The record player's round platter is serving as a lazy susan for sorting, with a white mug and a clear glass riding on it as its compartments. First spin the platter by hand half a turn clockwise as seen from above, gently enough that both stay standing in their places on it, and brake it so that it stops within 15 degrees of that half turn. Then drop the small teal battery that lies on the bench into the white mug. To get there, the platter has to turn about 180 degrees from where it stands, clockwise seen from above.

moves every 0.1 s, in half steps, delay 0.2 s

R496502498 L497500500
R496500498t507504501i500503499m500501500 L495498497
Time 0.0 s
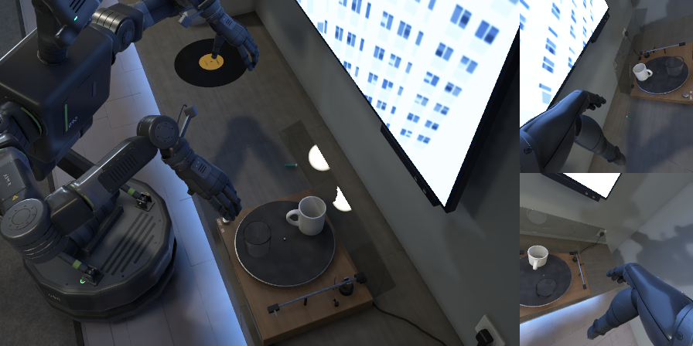C551 R470761442500600500591500459096t515488623i521606624m504606625r487607622l472604602e387722394 L475766568500600501408500540096t515512623i521394624m504394625r487393622l472396602e425760636

R497500500t537527501i501509496m500509499r500504499 L496498498
Rt557557487i503525486m500522495r499513495l497504497
Rt548581466i505530479m500538483r497528485l494509493
Rt508585454i504527478m500534480r496530480l490516486
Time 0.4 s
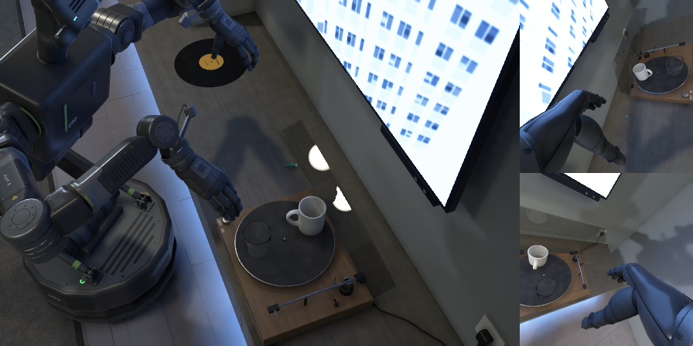C551 R469761442500600500591500459080t566528618i523622616m504624622r487617618l470606602e387722394 L475766568500600501409499540096t515512623i521394624m504394625r487393622l472396602e424760636

Rt485558465m501520484r496520485l491516485
Rt479528484i501505495m501508492r498509492l495507493
Rt488509497i501502498m500501499l498502497
Rt495497506i502493507m500475517r501488510l499498501
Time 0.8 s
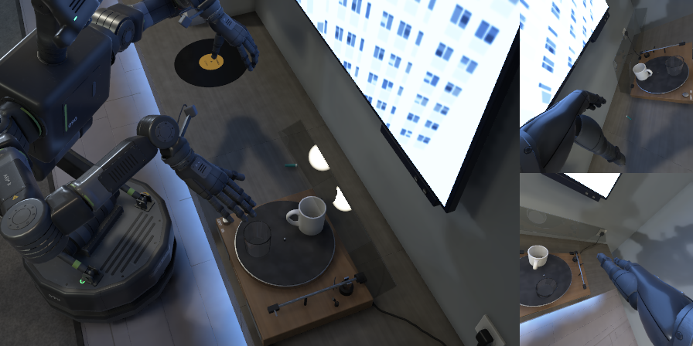C551 R469761442500600500591500459031t561600576i526640601m505652603r483643600l462619590e387722394 L475766568500600501409499540096t515512623i521394624m504394625r487393622l472396602e424760636

Rt491489513i502482514m500418518r503439521l502474514
Rt484483515i502476517m501395477r506402492l511434505
Rt477482511i502485509m501425440r506416448l516424470
Rt483489505i501489505m501473447r503462440l511453450
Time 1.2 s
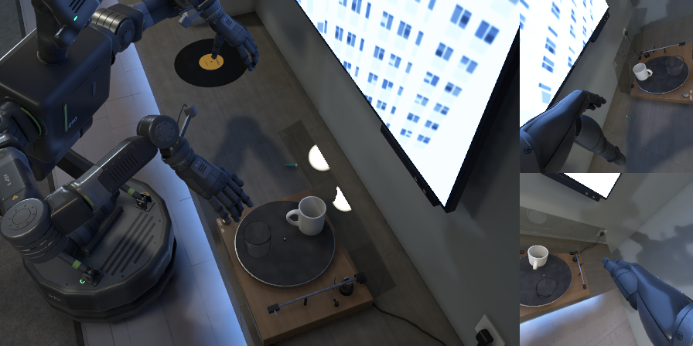C551 R469761442500600500591500459000t549590590i528623615m505567617r487576618l467584606e387722394 L475766568500600501409499540096t515512623i521394624m504394625r487393622l472396602e424760636

Rt491496500i500492504r501495466l507488464
Rt498497501
Rr500500498l501501495
R503504497500498500500l500501497
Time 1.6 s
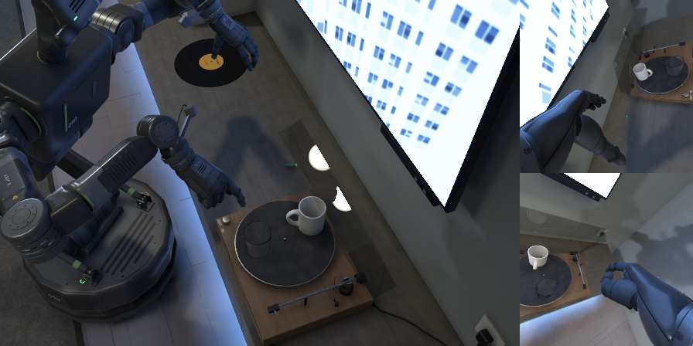C551 R469761442500600500591500459000t532580594i529611621m506540565r490537559l478537558e387722394 L475766568500600501409499540096t515512623i521394624m504394625r487393622l472396602e424760636

R512510495498496501500t500499500l500501498
R529522494497492503500l500500499
R549536492495488504500
R564554492492484507500
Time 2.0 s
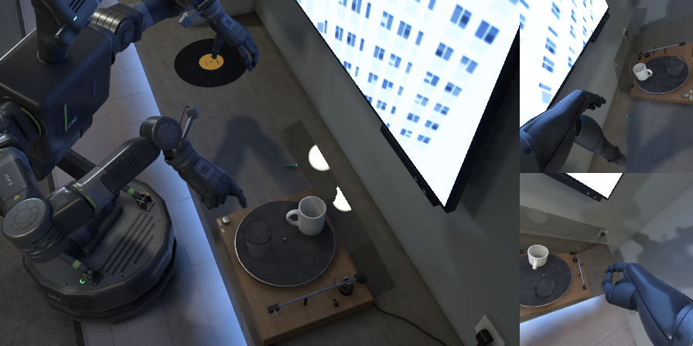C551 R474763441498600498593501463000t532578594i529610622m506540564r490537559l478537555e389723395 L475765568500600501409500540096t515512623i521394624m504394625r487393622l472396602e424760636

R572568491491480508500
R569582494491480508500
R559592494491480505500
R549600495491480505500
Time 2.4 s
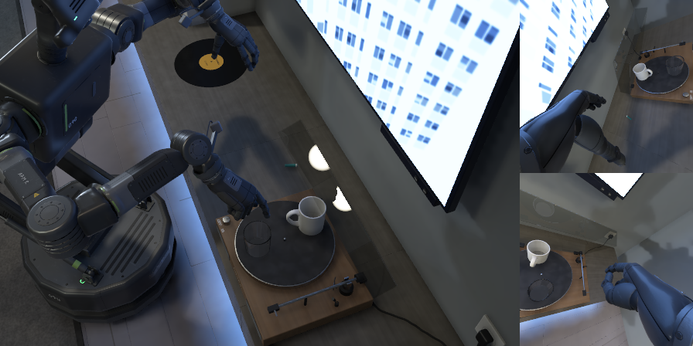C551 R487776440493599492596505474000t532578594i529610622m506540564r490537559l478537555e398728401 L475766568500600501409499540096t515512623i521394624m504394625r487393622l472396602e424760636

R539606496491482505500
R530610498493484504500
R521610500493486504500
R516610500493486504500
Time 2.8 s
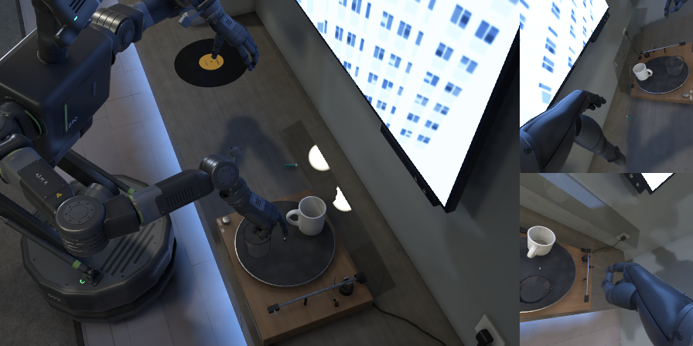C551 R497797439490598485599508487000t532578594i529610622m506540564r490537559l478537555e405738407 L475766568500600501409499540096t515512623i521394624m504394625r487393622l472396602e424760636

R513612499495486504500
R510614499495486504500
R506614500493486504500
R501612502494488502500
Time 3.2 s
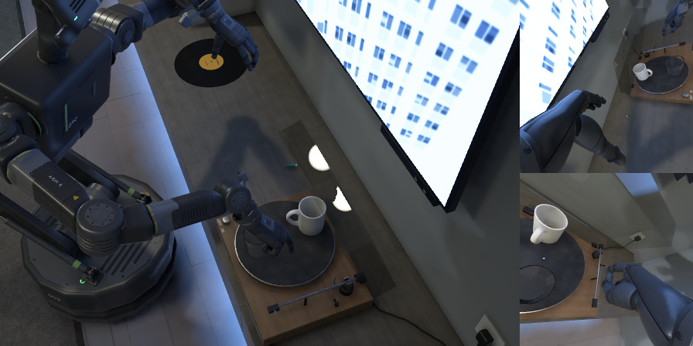C551 R500820438487597480599512496000t532578594i529610622m506540564r490537559l478537555e410749414 L475766568500600501409500540096t515512623i521394624m504394625r487393622l472396602e424760636

R497610500496490501500
R494602500497494500500
R493588501
R493564501500498500500
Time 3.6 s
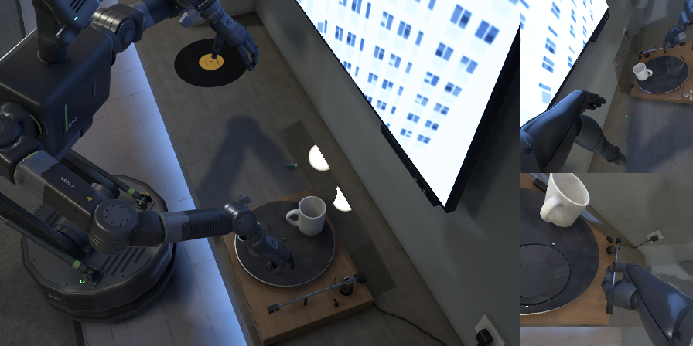C551 R501845439487596476599515503000t532578594i529610622m506540564r490537559l478537555e412761423 L475766568500600501409499540096t515512623i521394624m504394625r487393622l472396602e424760636

R493542501
R493524501
R493512501
hold
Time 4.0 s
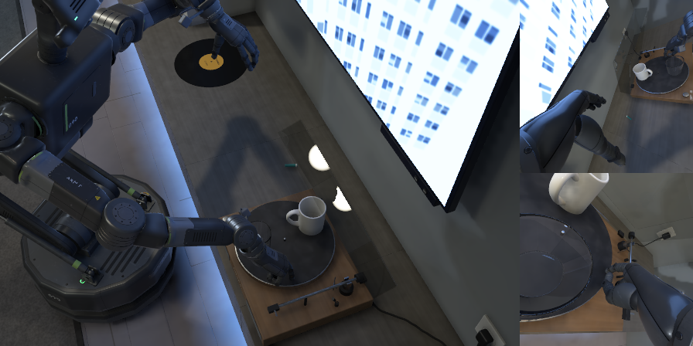C551 R501853439486596476599515504000t532578594i529610622m506540564r490537559l478537555e413767428 L475766568500600501409500540096t515512623i521394624m504394625r487393622l472396602e424760636

hold
R489502499i500499500
R485502497
R479502497i501498501
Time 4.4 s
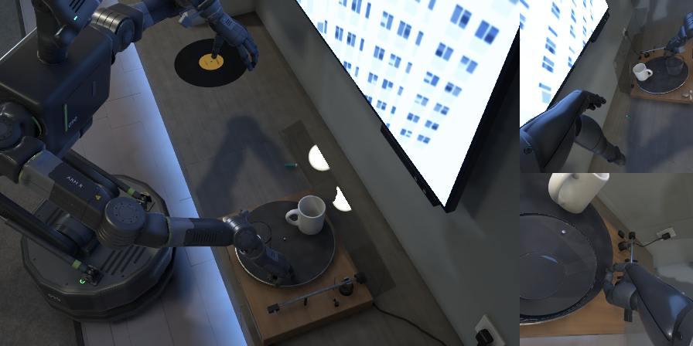C551 R502854439487596476599514504000t532578594i528612621m506540564r490537559l478537555e413768429 L475766568500600501409499540096t515512623i521394624m504394625r487393622l472396602e424760636

R468502496501500502500i501496501
R458504497504500502500
R446504499507500502500i501495501
R437506504508500503500i501497501
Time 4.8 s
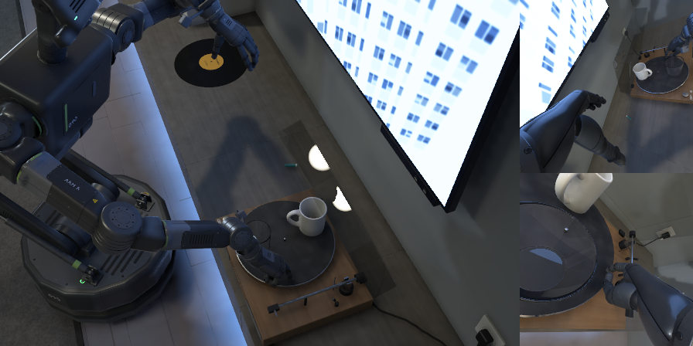C551 R497854438488597478599513504000t532578594i528611621m506540564r490537559l478537555e410767423 L475766568500600501409499540096t515512623i521394624m504394625r487393622l472396602e425760636

R425506515510498502500i501496501
R419506525511498504500i502498501
R416506538511496504500
R421506550512496505500
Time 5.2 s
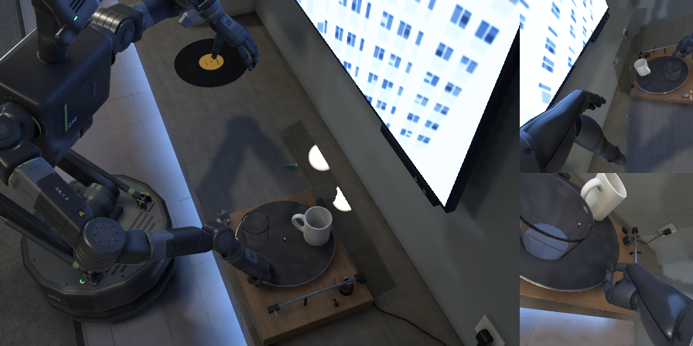C551 R484854441489598484599512506000t532578594i528607622m506540564r490537559l478537555e401767411 L475766568500600501409500540096t515512623i521394624m504394625r487393622l472396602e425760636

R427508563514496504500i502501500
R437508571514498504500i502501500
R451508577512498505500
R464508584512498505500i502503499
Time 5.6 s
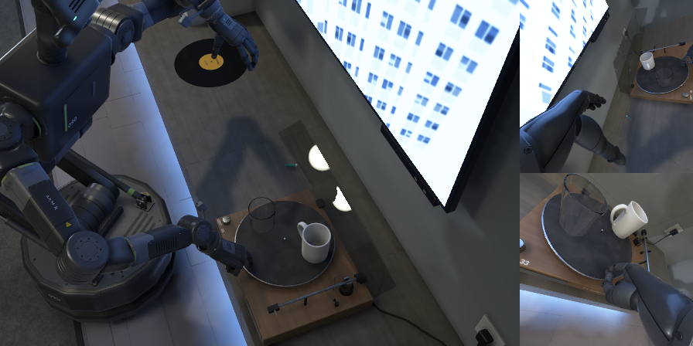C551 R470854453489599493599512509000t532578594i529606623m506540564r490537559l478537555e395769406 L475766568500600501409500540096t515512623i521394624m504394625r487393622l472396602e424760636

R478508588512496505500i501504499
R491508587512496505500i501505499
R505508588512498505500i500506498
R519508586512498505500i499504498
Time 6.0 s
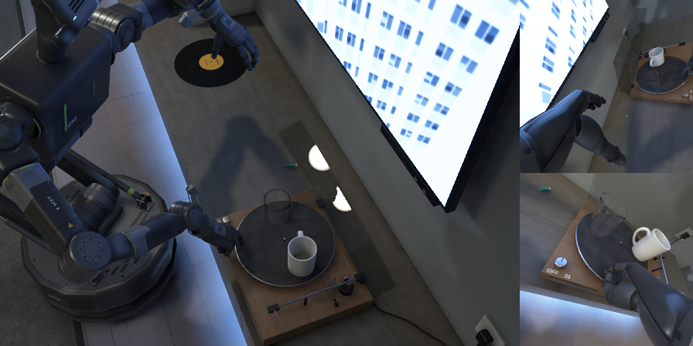C551 R466855471487599502598512513000t532578594i530607623m506540564r490537559l478537555e397773411 L475766568500600501409499540096t515512623i521394624m504394625r487393622l472396602e424760636

R534508579512498505500
R544506573511498504500i498504499
R554506562511500504500i497503499
R559506552511500504500
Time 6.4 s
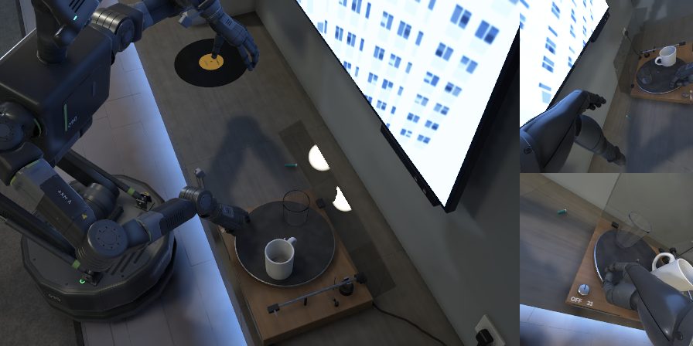C551 R473855489485598511598513516000t532578594i531611621m506540564r490537559l478537555e404776422 L475766568500600501408499540096t515512623i521394624m504394625r487393622l472396602e425760636

R557504538510500502500i496498501
R552502526508500503500
R540500516507500502500
R530502511504498502500i499496502
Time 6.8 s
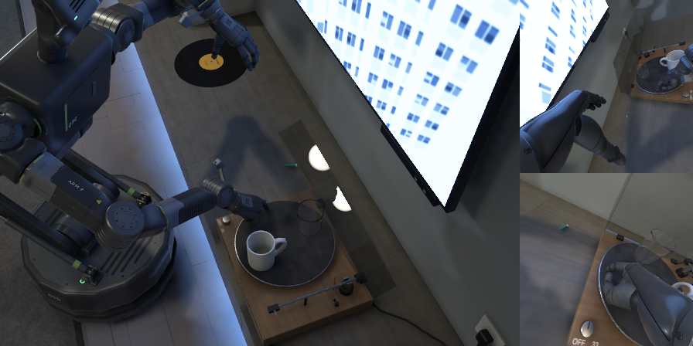C551 R487856499483597519597514518000t532578594i528615619m506540564r490537559l478537555e411776435 L475766568500600501409499540096t515512623i521394624m504394625r487393622l472396602e425760636

R518502506503498500500i500495502
R508502503501500502500
Ri501494502
Ri501494502
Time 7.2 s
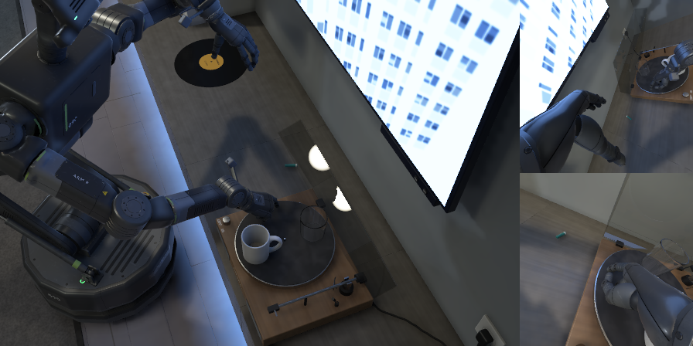C551 R492856500483596521597513519000t532578594i528614620m506540564r490537559l478537555e414776441 L475766568500600501409500540096t515512623i521394624m504394625r487393622l472396602e425760636

Ri501493502
Ri501494502
Ri501494502
hold
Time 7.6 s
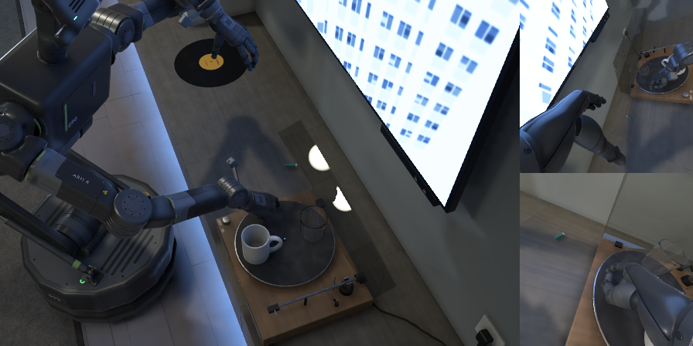C551 R492855500484596521598512518000t532578594i528609621m506540564r490537559l478537555e414776441 L475766568500600501409500540096t515512623i521394624m504394625r487393622l472396602e425760636

hold
Ri501497501 Li499500500m500507500r500502500
Li497500500m500533494r500520501l501508504
Li495500500m501555473r501551487l503537506
Lm502549457r502561457l507561486
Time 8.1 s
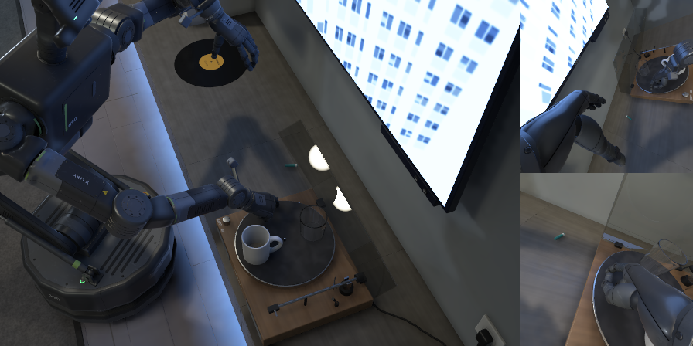C551 R492855500484596521598512518000t532578594i528608622m506540564r490537559l478537555e414776441 L475766568500600501409499540096t515512623i520394624m504400625r488395622l472396602e425760636

Ri502498501 Li497500500m502525462r502539448l506551460
Lm501507480r502513465l504524457
Ri502498501 Lm500502493r501501488l500503472
Lm500500495l500500492
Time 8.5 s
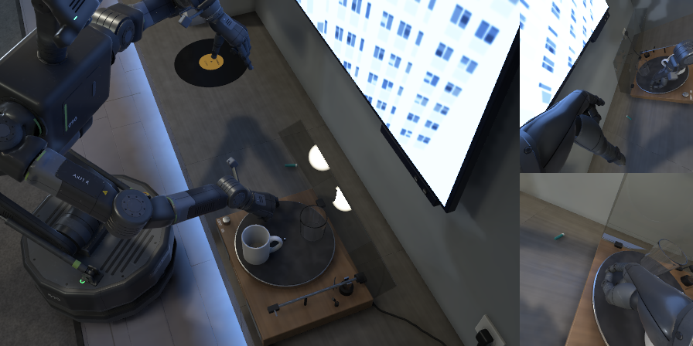C551 R492855500484596521598512518000t532578594i529609622m506540564r490537559l478537555e414776441 L475766568500600501408499540072t515512623i515395624m506456579r490460571l479462571e425760636

Ri501498501 L497500497t500498501i500507502m500500496r500499496l500499496
R490502501 L506506498502504499500t500492501i500512501
R492498499 L517514496502508499500t500488501i500515498
R492496499500498503500 L536528495500514497500t500487501i500511494
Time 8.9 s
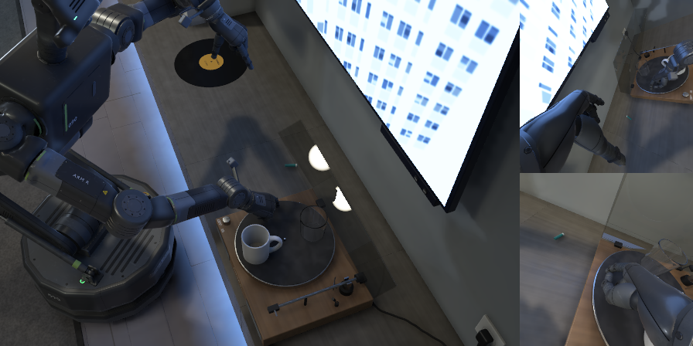C551 R492855499484596521598512518000t532578594i529610622m506540564r490537559l478537555e414776441 L476766568500600501409500541066t515510624i515403626m506456574r490460567l479461560e424760636

R493496501i501498500 L551540495502522496500i500511487
R493494501 L564556495503530495500i501511485
R492490499 L573568492505534493500t500499497i501510489
R490482498i499501500 L573578492503534492500t500495493i501510496
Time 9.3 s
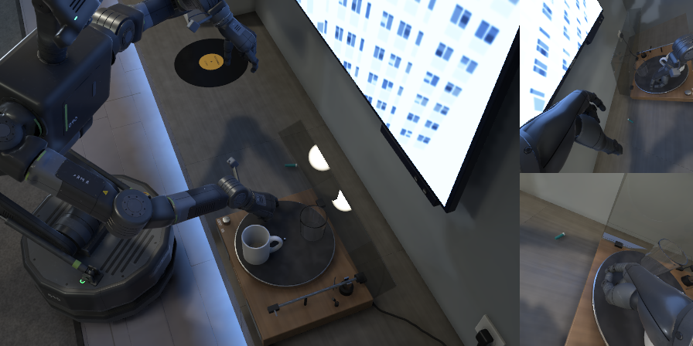C551 R492855500483596521597513519000t532578594i530608622m506540564r490537559l478537555e414776441 L485772567502600502414500552044t515496625i515419615m506457574r490460566l479461560e424761636

R486472496i499502500 L566584493503534492500t501489485i501506499
R469458495500498500500 L557588496503534492500t501489484i501505500
R448448492 L551594495503532492500t500491489
R424444489500496500500 L546598495503532492500t500491495
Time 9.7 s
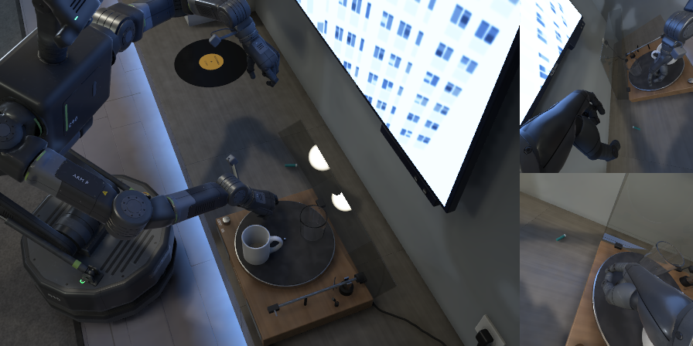C551 R491851499483596521597514519000t532578594i529610622m506540564r490537559l478537555e414773436 L500789566506600504430501571029t516487614i517430608m506457574r490460566l479461560e427760635

R406448486 L539602496503530492500t500494499i500501500
R393454484498496501500e469494442 L533604495502530493500t500497499i501506498m500500499r500500499l500500499
R389460482 L526606496502530493500t500502500i500501500m501500500r500501500l501500500
R389466482 L520606496502528493500t501497500i500499500m500500501
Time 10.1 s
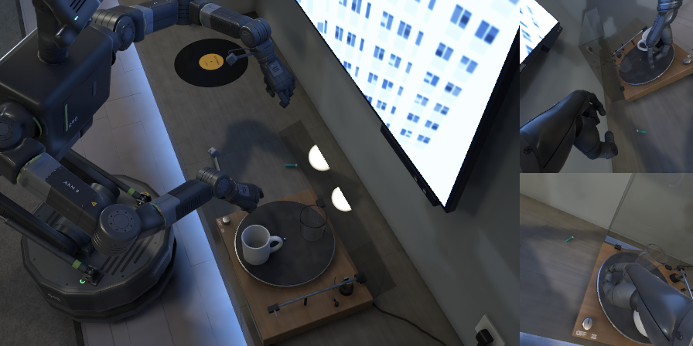C551 R475839497483596521597513521000t532578594i529610622m506540564r490537559l478537555e407769419 L510810566512599505448502585018t516477607i517432608m506457574r490460566l479461560e430769629

R389466482501496502500 L517608496503528492500t501493498i500504498m500500499r500500499l500500499
R388466481 L513610497505528493500t500499500i499499500m499500500r500499500l500501500
R389468479 L510608499505528493500t500500501
R399472482500498503500 L506608500505530493500t500501501m500500501r500500501l500500501
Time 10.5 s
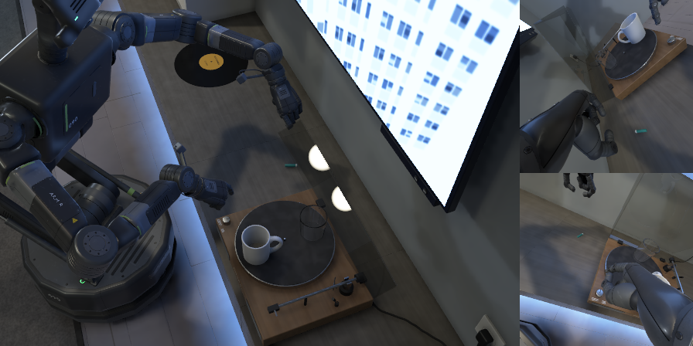C551 R450830493483596520597512523000t532578594i529610622m506540564r490537559l478537555e396768406 L516835565517598504469502595012t517473605i518436606m506457573r490460565l479461559e432781621

R412476484 L503606500505530493500
R436482487 L500596497503524495500
R461490492500498503500 L497580500502516496500
R480498496 L496556501502508496500
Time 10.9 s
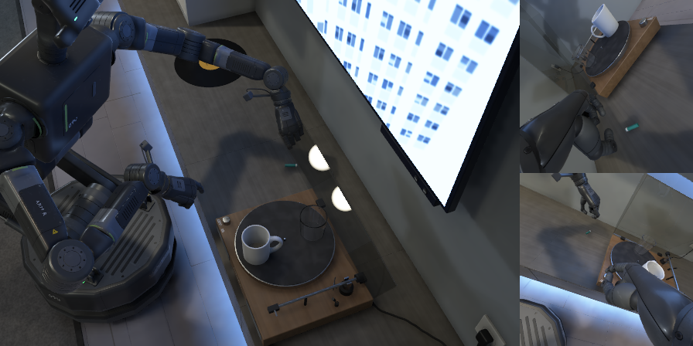C551 R434824490482596520596513523000t532578594i529610622m506540564r490537559l478537555e386766398 L518855565521598502487500599015t517474606i517432607m506457574r490460566l479461560e435789610

R490502498 L496534501
L496514501502500499500
hold
hold
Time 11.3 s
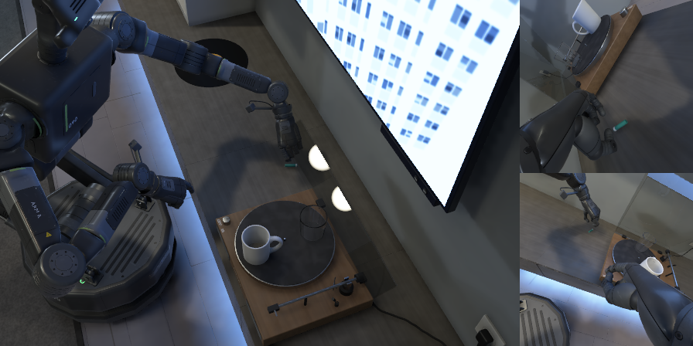C551 R431824489481596520596514524000t532578594i529610622m506540564r490537559l478537555e385766398 L518866565522597502493500600015t517474606i517432607m506457574r490460566l479461560e435793605

hold
hold
hold
R496502498
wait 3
L500504497
L505514496
L509530492500502500500
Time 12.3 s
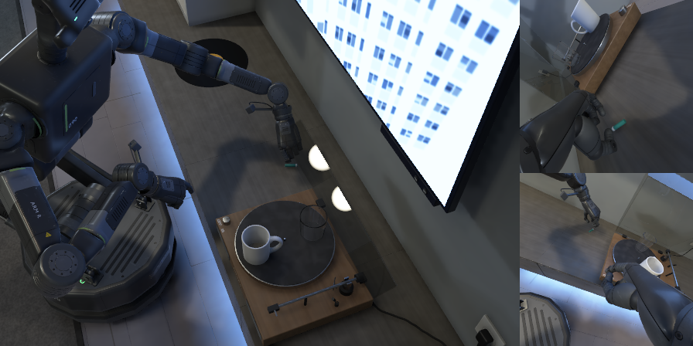C551 R431824489481596520596514524000t532578594i529610622m506540564r490537559l478537555e385766398 L518866565522597502493500600015t517474606i517432607m506457574r490460566l479461560e436793604

L512542492500504500500
L506548492
L498544494502502499500
L490530498
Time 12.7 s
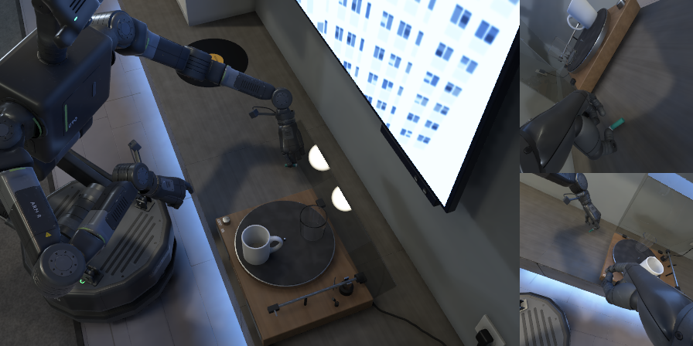C551 R431824489481596520596514524000t532578594i529610622m506540564r490537559l478537555e385766398 L521875563522598501495500600015t517474606i517432607m506457574r490460566l479461560e441794595

R497502500 L489514499
L490502501500500500500
Li500499501
hold
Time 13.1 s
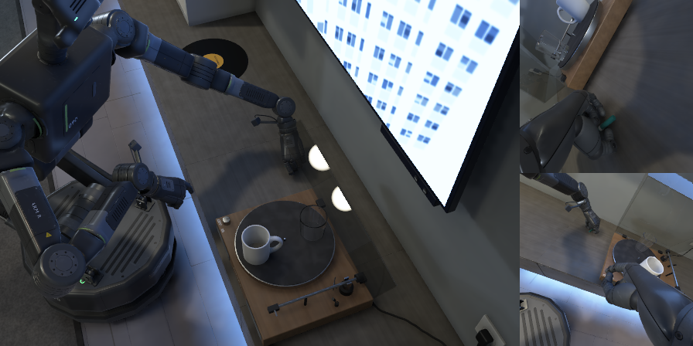C551 R431824489481596520596514524000t532578594i529610622m506540564r490537559l478537555e385766398 L521880563522598501496500600015t517474606i517433607m506457574r490460566l479461560e444794589

Lt500498501i500501502
Lt500495500i500504501
hold
Li500504501
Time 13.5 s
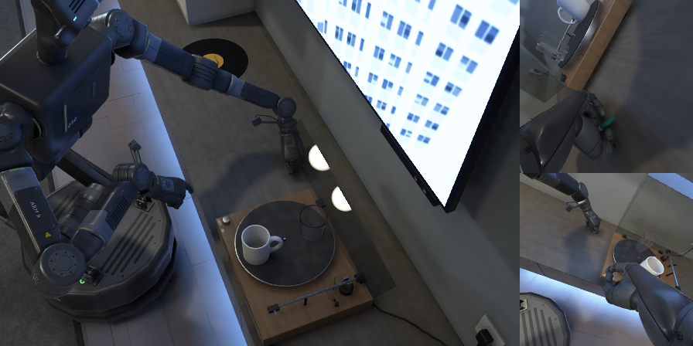C551 R431824489481596520596514524000t532578594i529610622m506540564r490537559l478537555e385766398 L522880563522598500496501600012t517472606i518434607m506457574r490460566l479461560e445794588

L486496502i500504501
Lt500498500
Lt500498501i500504501
Lt500497500i500504501
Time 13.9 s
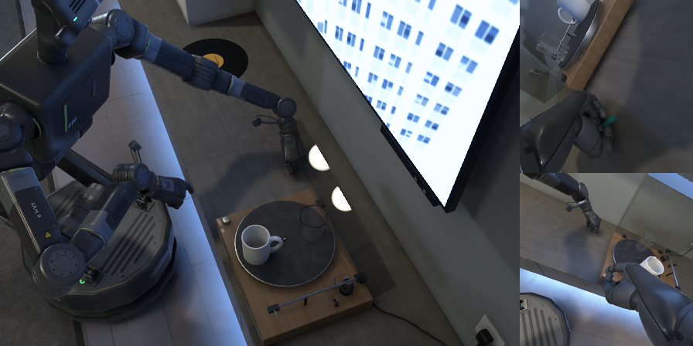C551 R431824489481596520596514524000t532578594i529610622m506540564r490537559l478537555e385766398 L522880562522598500496501600006t517469606i518438607m506457574r490460566l479461560e445794588

Lt500497500i500504501
Lt500497500i500504501
Lt500497500i500504501
Lt500499500i500504501
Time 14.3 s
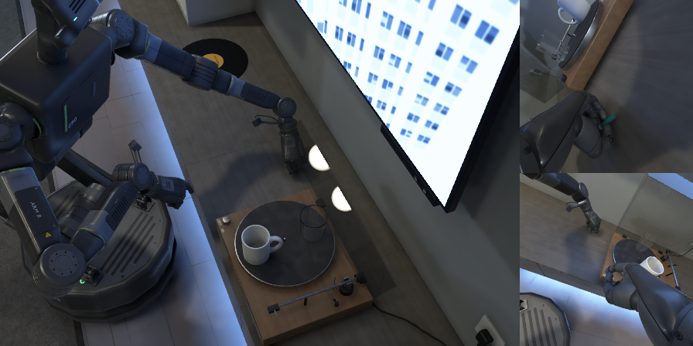C551 R431824489481596520596514524000t532578594i529610622m506540564r490537559l478537555e385766398 L522880562522598500496501600001t517465606i518442607m506457574r490460566l479461560e444794588

Lt500501499i500501499
Lt501498498i501502498m500500498r500500498l500500498
Lt501495497i501504498m500500497r500500497l501500497
Lm500500497
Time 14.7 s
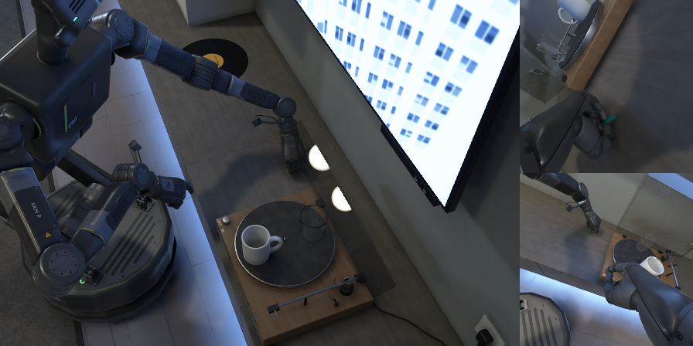C551 R431824489481596520596514524000t532578594i529610622m506540564r490537559l478537555e385766398 L522881563522598500496501600000t517465606i519443606m506457574r490460566l479461559e444794588

Lm500500497r500500497l501499497
L488490505i501505499m500500497r500500497
L488482505m500500497r500500497l500500498
L490472504t501496499m500500497r500500497l500500498
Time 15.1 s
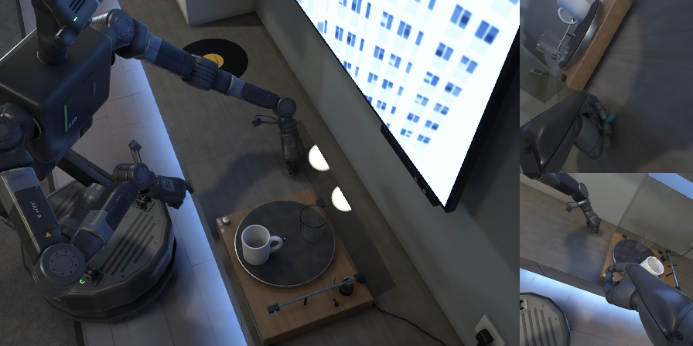C551 R431824489481596520596514524000t532578594i529610622m506540564r490537559l478537555e385766398 L522880563522598500496501600000t518464605i519443607m506457569r491460562l479460556e444794589

L493462501t500497499i500504498m500500497l500500498
L492460499502498499500t500499500i499502499m500500497r499499498l500499498
L493464501i500502499m500499499
L493478501r499498500l500499500
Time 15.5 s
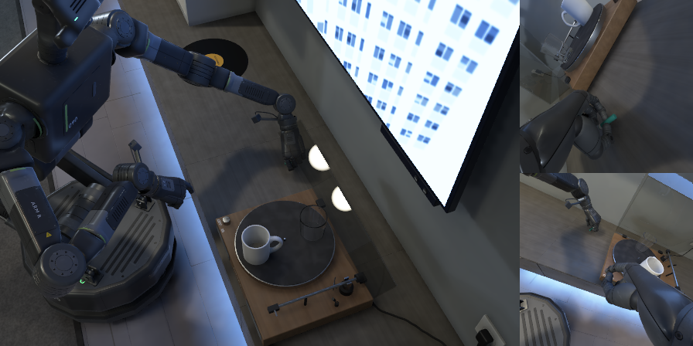C551 R431824489481596520596514524000t532578594i529610622m506540564r490537559l478537555e385766398 L521874563522598501495500600000t517464606i519444608m506457565r490459558l479460553e441794595

Lt501498500m500500501l500500501
hold
hold
L495484497
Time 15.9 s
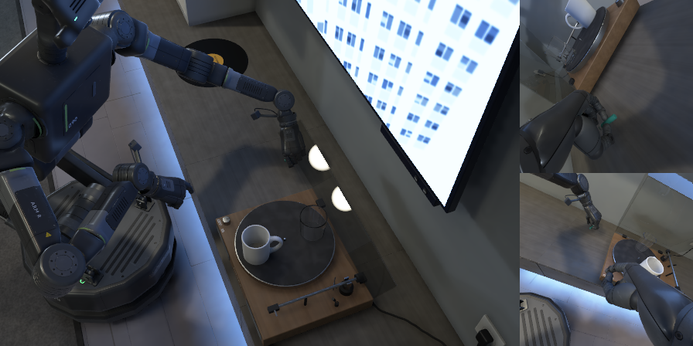C551 R431824489481596520596514524000t532578594i529610622m506540564r490537559l478537555e385766398 L521873563522598501495500600000t518465606i519444608m506456566r490458559l478459553e440794596

L489474491
L479464473501498502500
L469460452503498503500
L461456431501498504500
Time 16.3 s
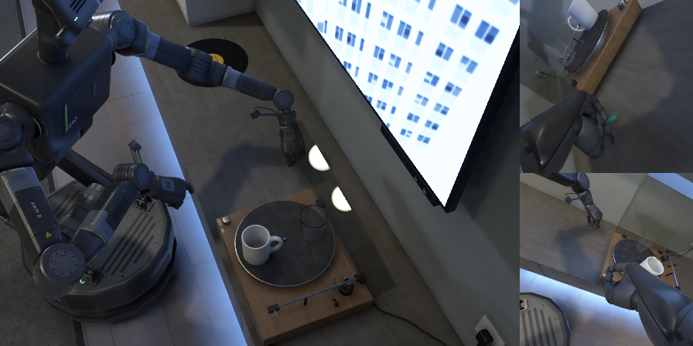C551 R431824489481596520596514524000t532578594i529610622m506540564r490537559l478537555e385766398 L520869560521598501495500600000t518465606i519444608m506456566r490458559l478459554e438794599

L452458417501498504500e499502496
L450458411
L448458410500498503500i500503499m500500501
L450458409501498504500
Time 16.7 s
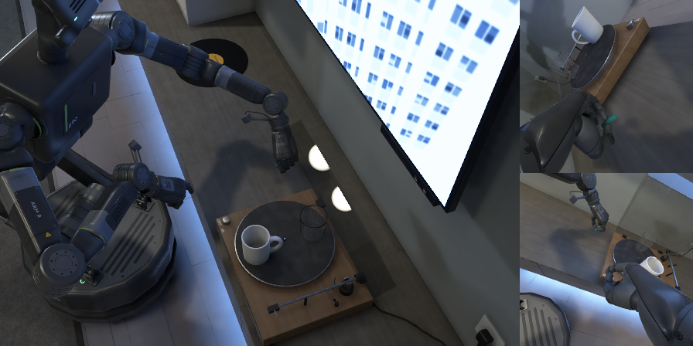C551 R431824489481596520596514524000t532578594i529610622m506540564r490537559l478537555e385766398 L511860544519598503494498600000t518465606i519444608m506456566r490458559l478459554e435794603

L450456409501498504500t500497499
L451454410501498504500
L451452407
L455450409501498504500
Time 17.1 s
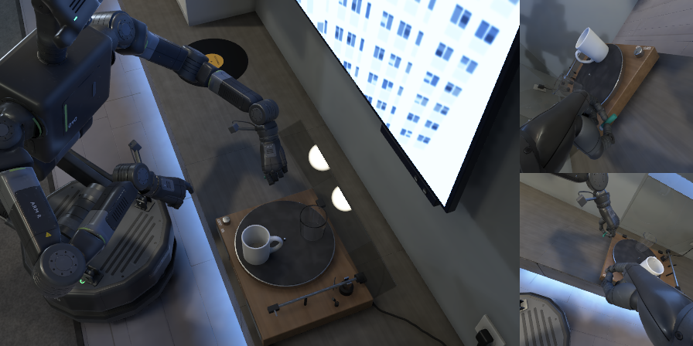C551 R431824489481596520596514524000t532578594i529610622m506540564r490537559l478537555e385766398 L501851525516599504492498600000t518464607i519444608m506456567r490458559l478459554e436796599

L460448411501498504500
L462444411501498504500
L468442411500498506500
L477440409500498506500
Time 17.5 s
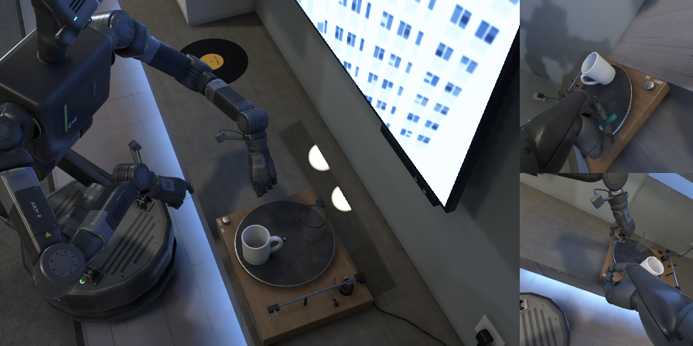C551 R431824489481596520596514524000t532578594i529610622m506540564r490537559l478537555e385766398 L494840507514599505491497600000t518464607i519444608m506456567r490458559l478459554e439798589

L485442410502496506500
L496448403502496506500
L503460400502496506500
L509484397501496507500
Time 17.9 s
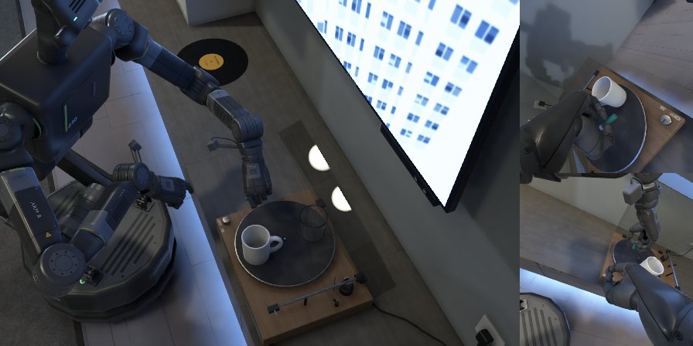C551 R431824489481596520596514524000t532578594i529610622m506540564r490537559l478537555e385766398 L491828487509599506488495599000t518464607i519444608m506456567r490458559l478459554e446796572

L511510400501496507500i501504497
L510532420501498507500t500496498i501505497m500499499
L506544442501498504500m500499498r500500499l500499499
L501540470501498502500t500495498i501506497m500499498r500499498l500499498
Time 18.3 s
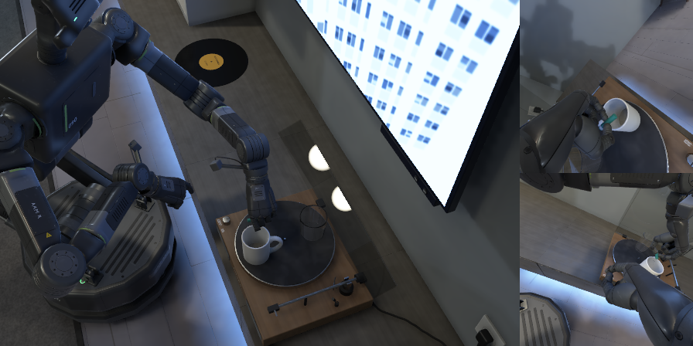C551 R431824489481596520596514524000t532578594i529610622m506540564r490537559l478537555e385766398 L493829467503600507486493599000t518465607i519444608m506456566r490458559l478459554e450792552

L498528489500498500500t500494497m500499498
L499516498r500499498
Lt500497499i501504498m500500499
Li501503498m500501501r500501501l501501501
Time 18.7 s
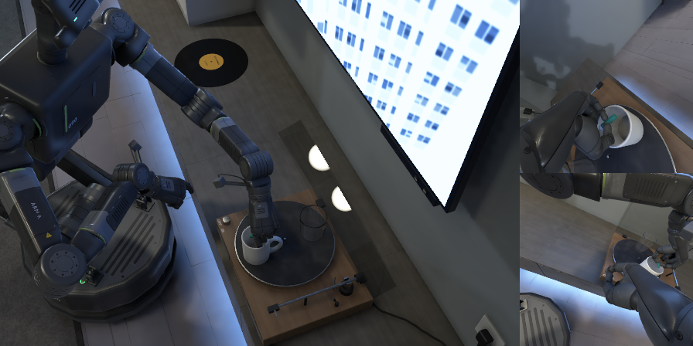C551 R431824489481596520596514524000t532578594i529610622m506540564r490537559l478537555e385766398 L494835463502600508485492599000t518464607i519444608m506455564r490457557l478458552e449792548

Lm500501502
Lt500498499
Lt500499500i500501500m500499499r500499499l500499500
Lt500501500i500499500l500499499
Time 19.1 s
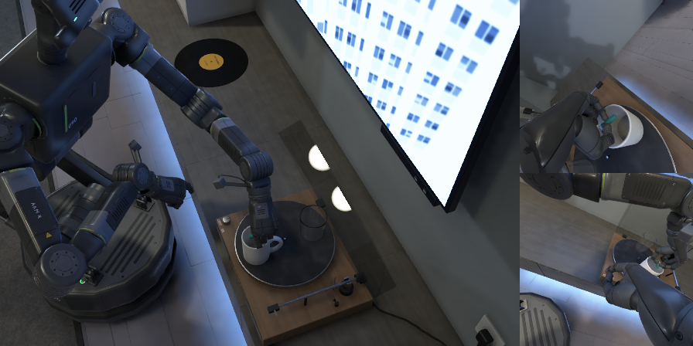C551 R431824489481596520596514524000t532578594i529610622m506540564r490537559l478537555e385766398 L494835463502600508485493599000t518465607i519444608m506456565r490458558l478459553e449792548

Lt500502500
Lt500502500i499497500
Lt500507500i499491500m500501505r500500503l500502504
Lt500505500i499492500m500500506r500502506l500501503
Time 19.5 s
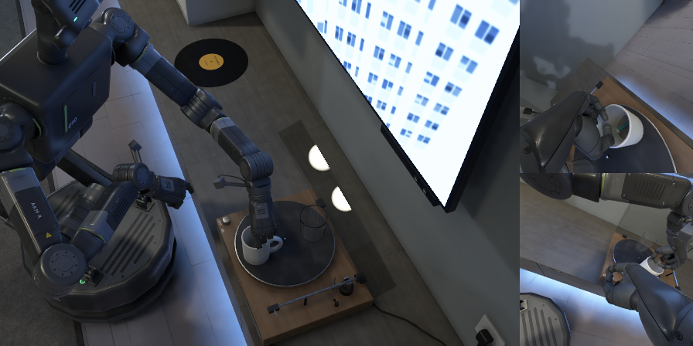C551 R431824489481596520596514524000t532578594i529610622m506540564r490537559l478537555e385766398 L494835463502600508485493599004t517467607i518442608m506455564r490457557l478458552e449792548

Lm500500506r500501504l500501502
L497498500m500501505r500500503l501502503
L496488501m500501504r500500502
L494476505t500503500i500498500m500501503r500500502l501501503
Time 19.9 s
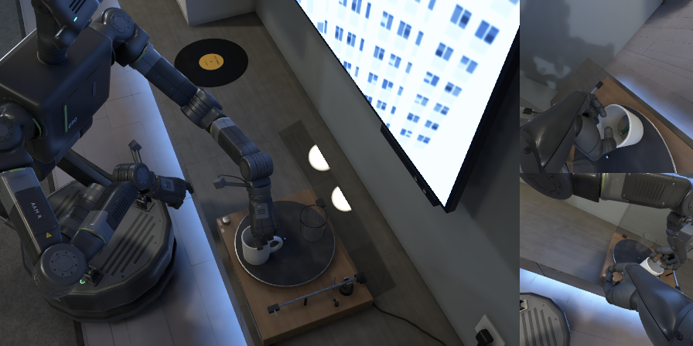C551 R431824489481596520596514524000t532578594i529610622m506540564r490537559l478537555e385766398 L494835463502600508485493599011t517471607i518435608m506456571r490458562l478461555e449792548

L490458519t499508500i499492499r500500502
L485444537t497512501i498487500r500500502
L474442562t498511501i498489501r500501501l500499501
L466448580t499507501r500501501
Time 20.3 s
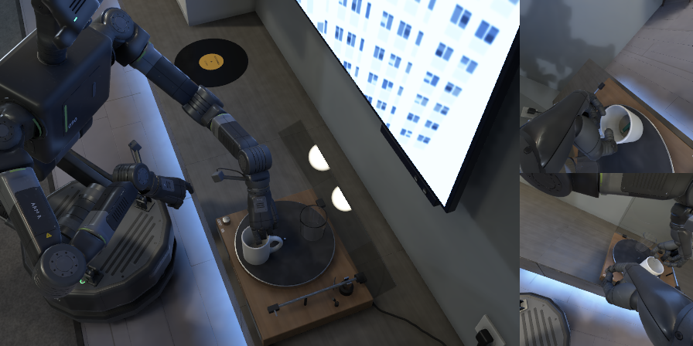C551 R431824489481596520596514524000t532578594i529610622m506540564r490537559l478537555e385766398 L492826469502600507485493599026t516481607i516424608m506457574r490459565l479462558e450792552

L461458592
L459464594l500500501
L461472587
L467478571
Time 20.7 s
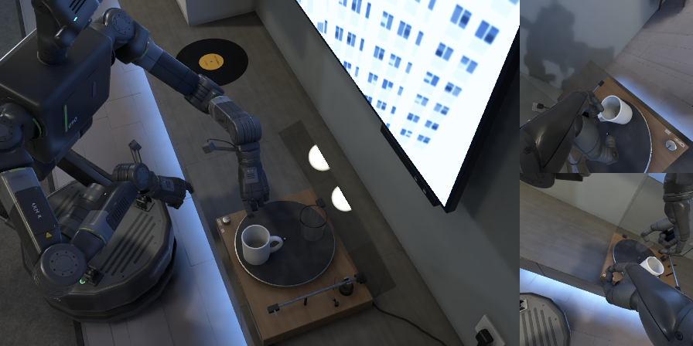C551 R431824489481596520596514524000t532578594i529610622m506540564r490537559l478537555e385766398 L485818485503600507485493599032t515485608i516421609m506457574r490459566l479461559e448794569

L475484551
L483490533
L491496514
L495500504
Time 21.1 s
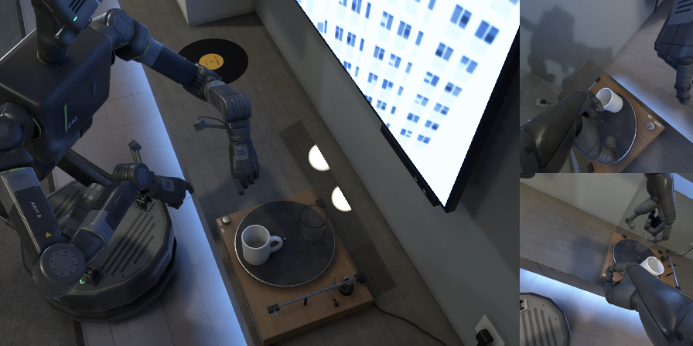C551 R431824489481596520596514524000t532578594i529610622m506540564r490537559l478537555e385766398 L480814497502600507485493599032t515486608i516421609m506457574r490459566l478461560e446795580

hold
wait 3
L495500497
hold
hold
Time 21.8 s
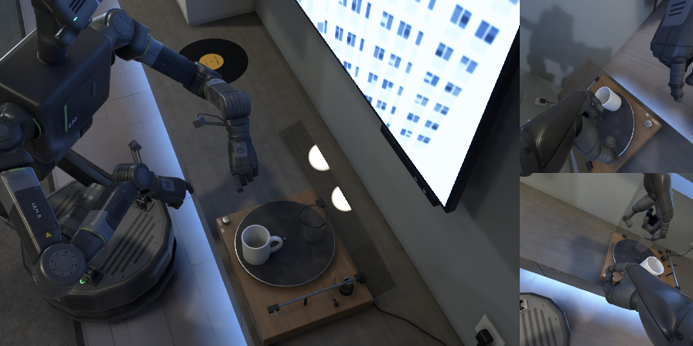C551 R431824489481596520596514524000t532578594i529610622m506540564r490537559l478537555e385766398 L480814497502600508485493599032t515486608i516421609m506457574r490459566l478461560e446795580

hold
hold
hold
hold
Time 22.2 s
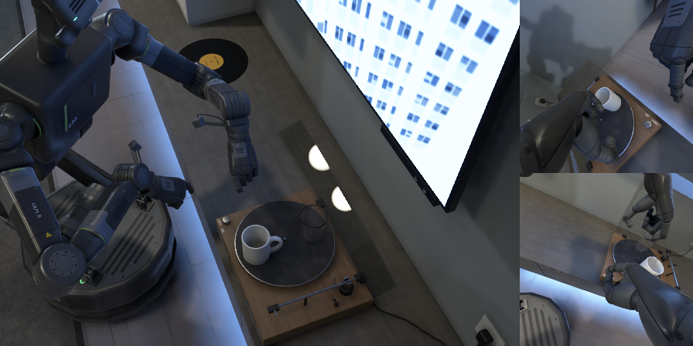C551 R431824489481596520596514524000t532578594i529610622m506540564r490537559l478537555e385766398 L480814497502600508485493599032t515486608i516421609m506457574r490459566l478461560e446795580

hold
hold
hold
hold
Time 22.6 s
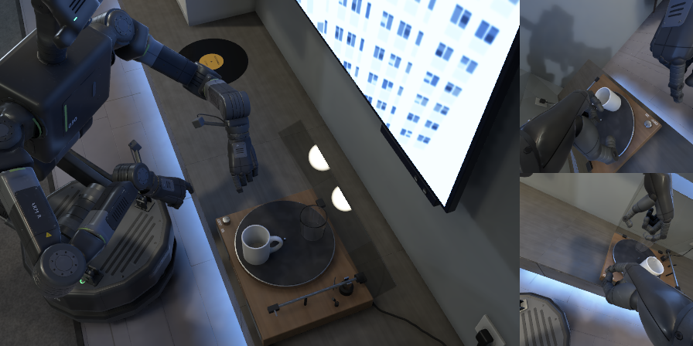C551 R431824489481596520596514524000t532578594i529610622m506540564r490537559l478537555e385766398 L480814497502600508485493599032t515486608i516421609m506457574r490459566l478461560e446795580

done
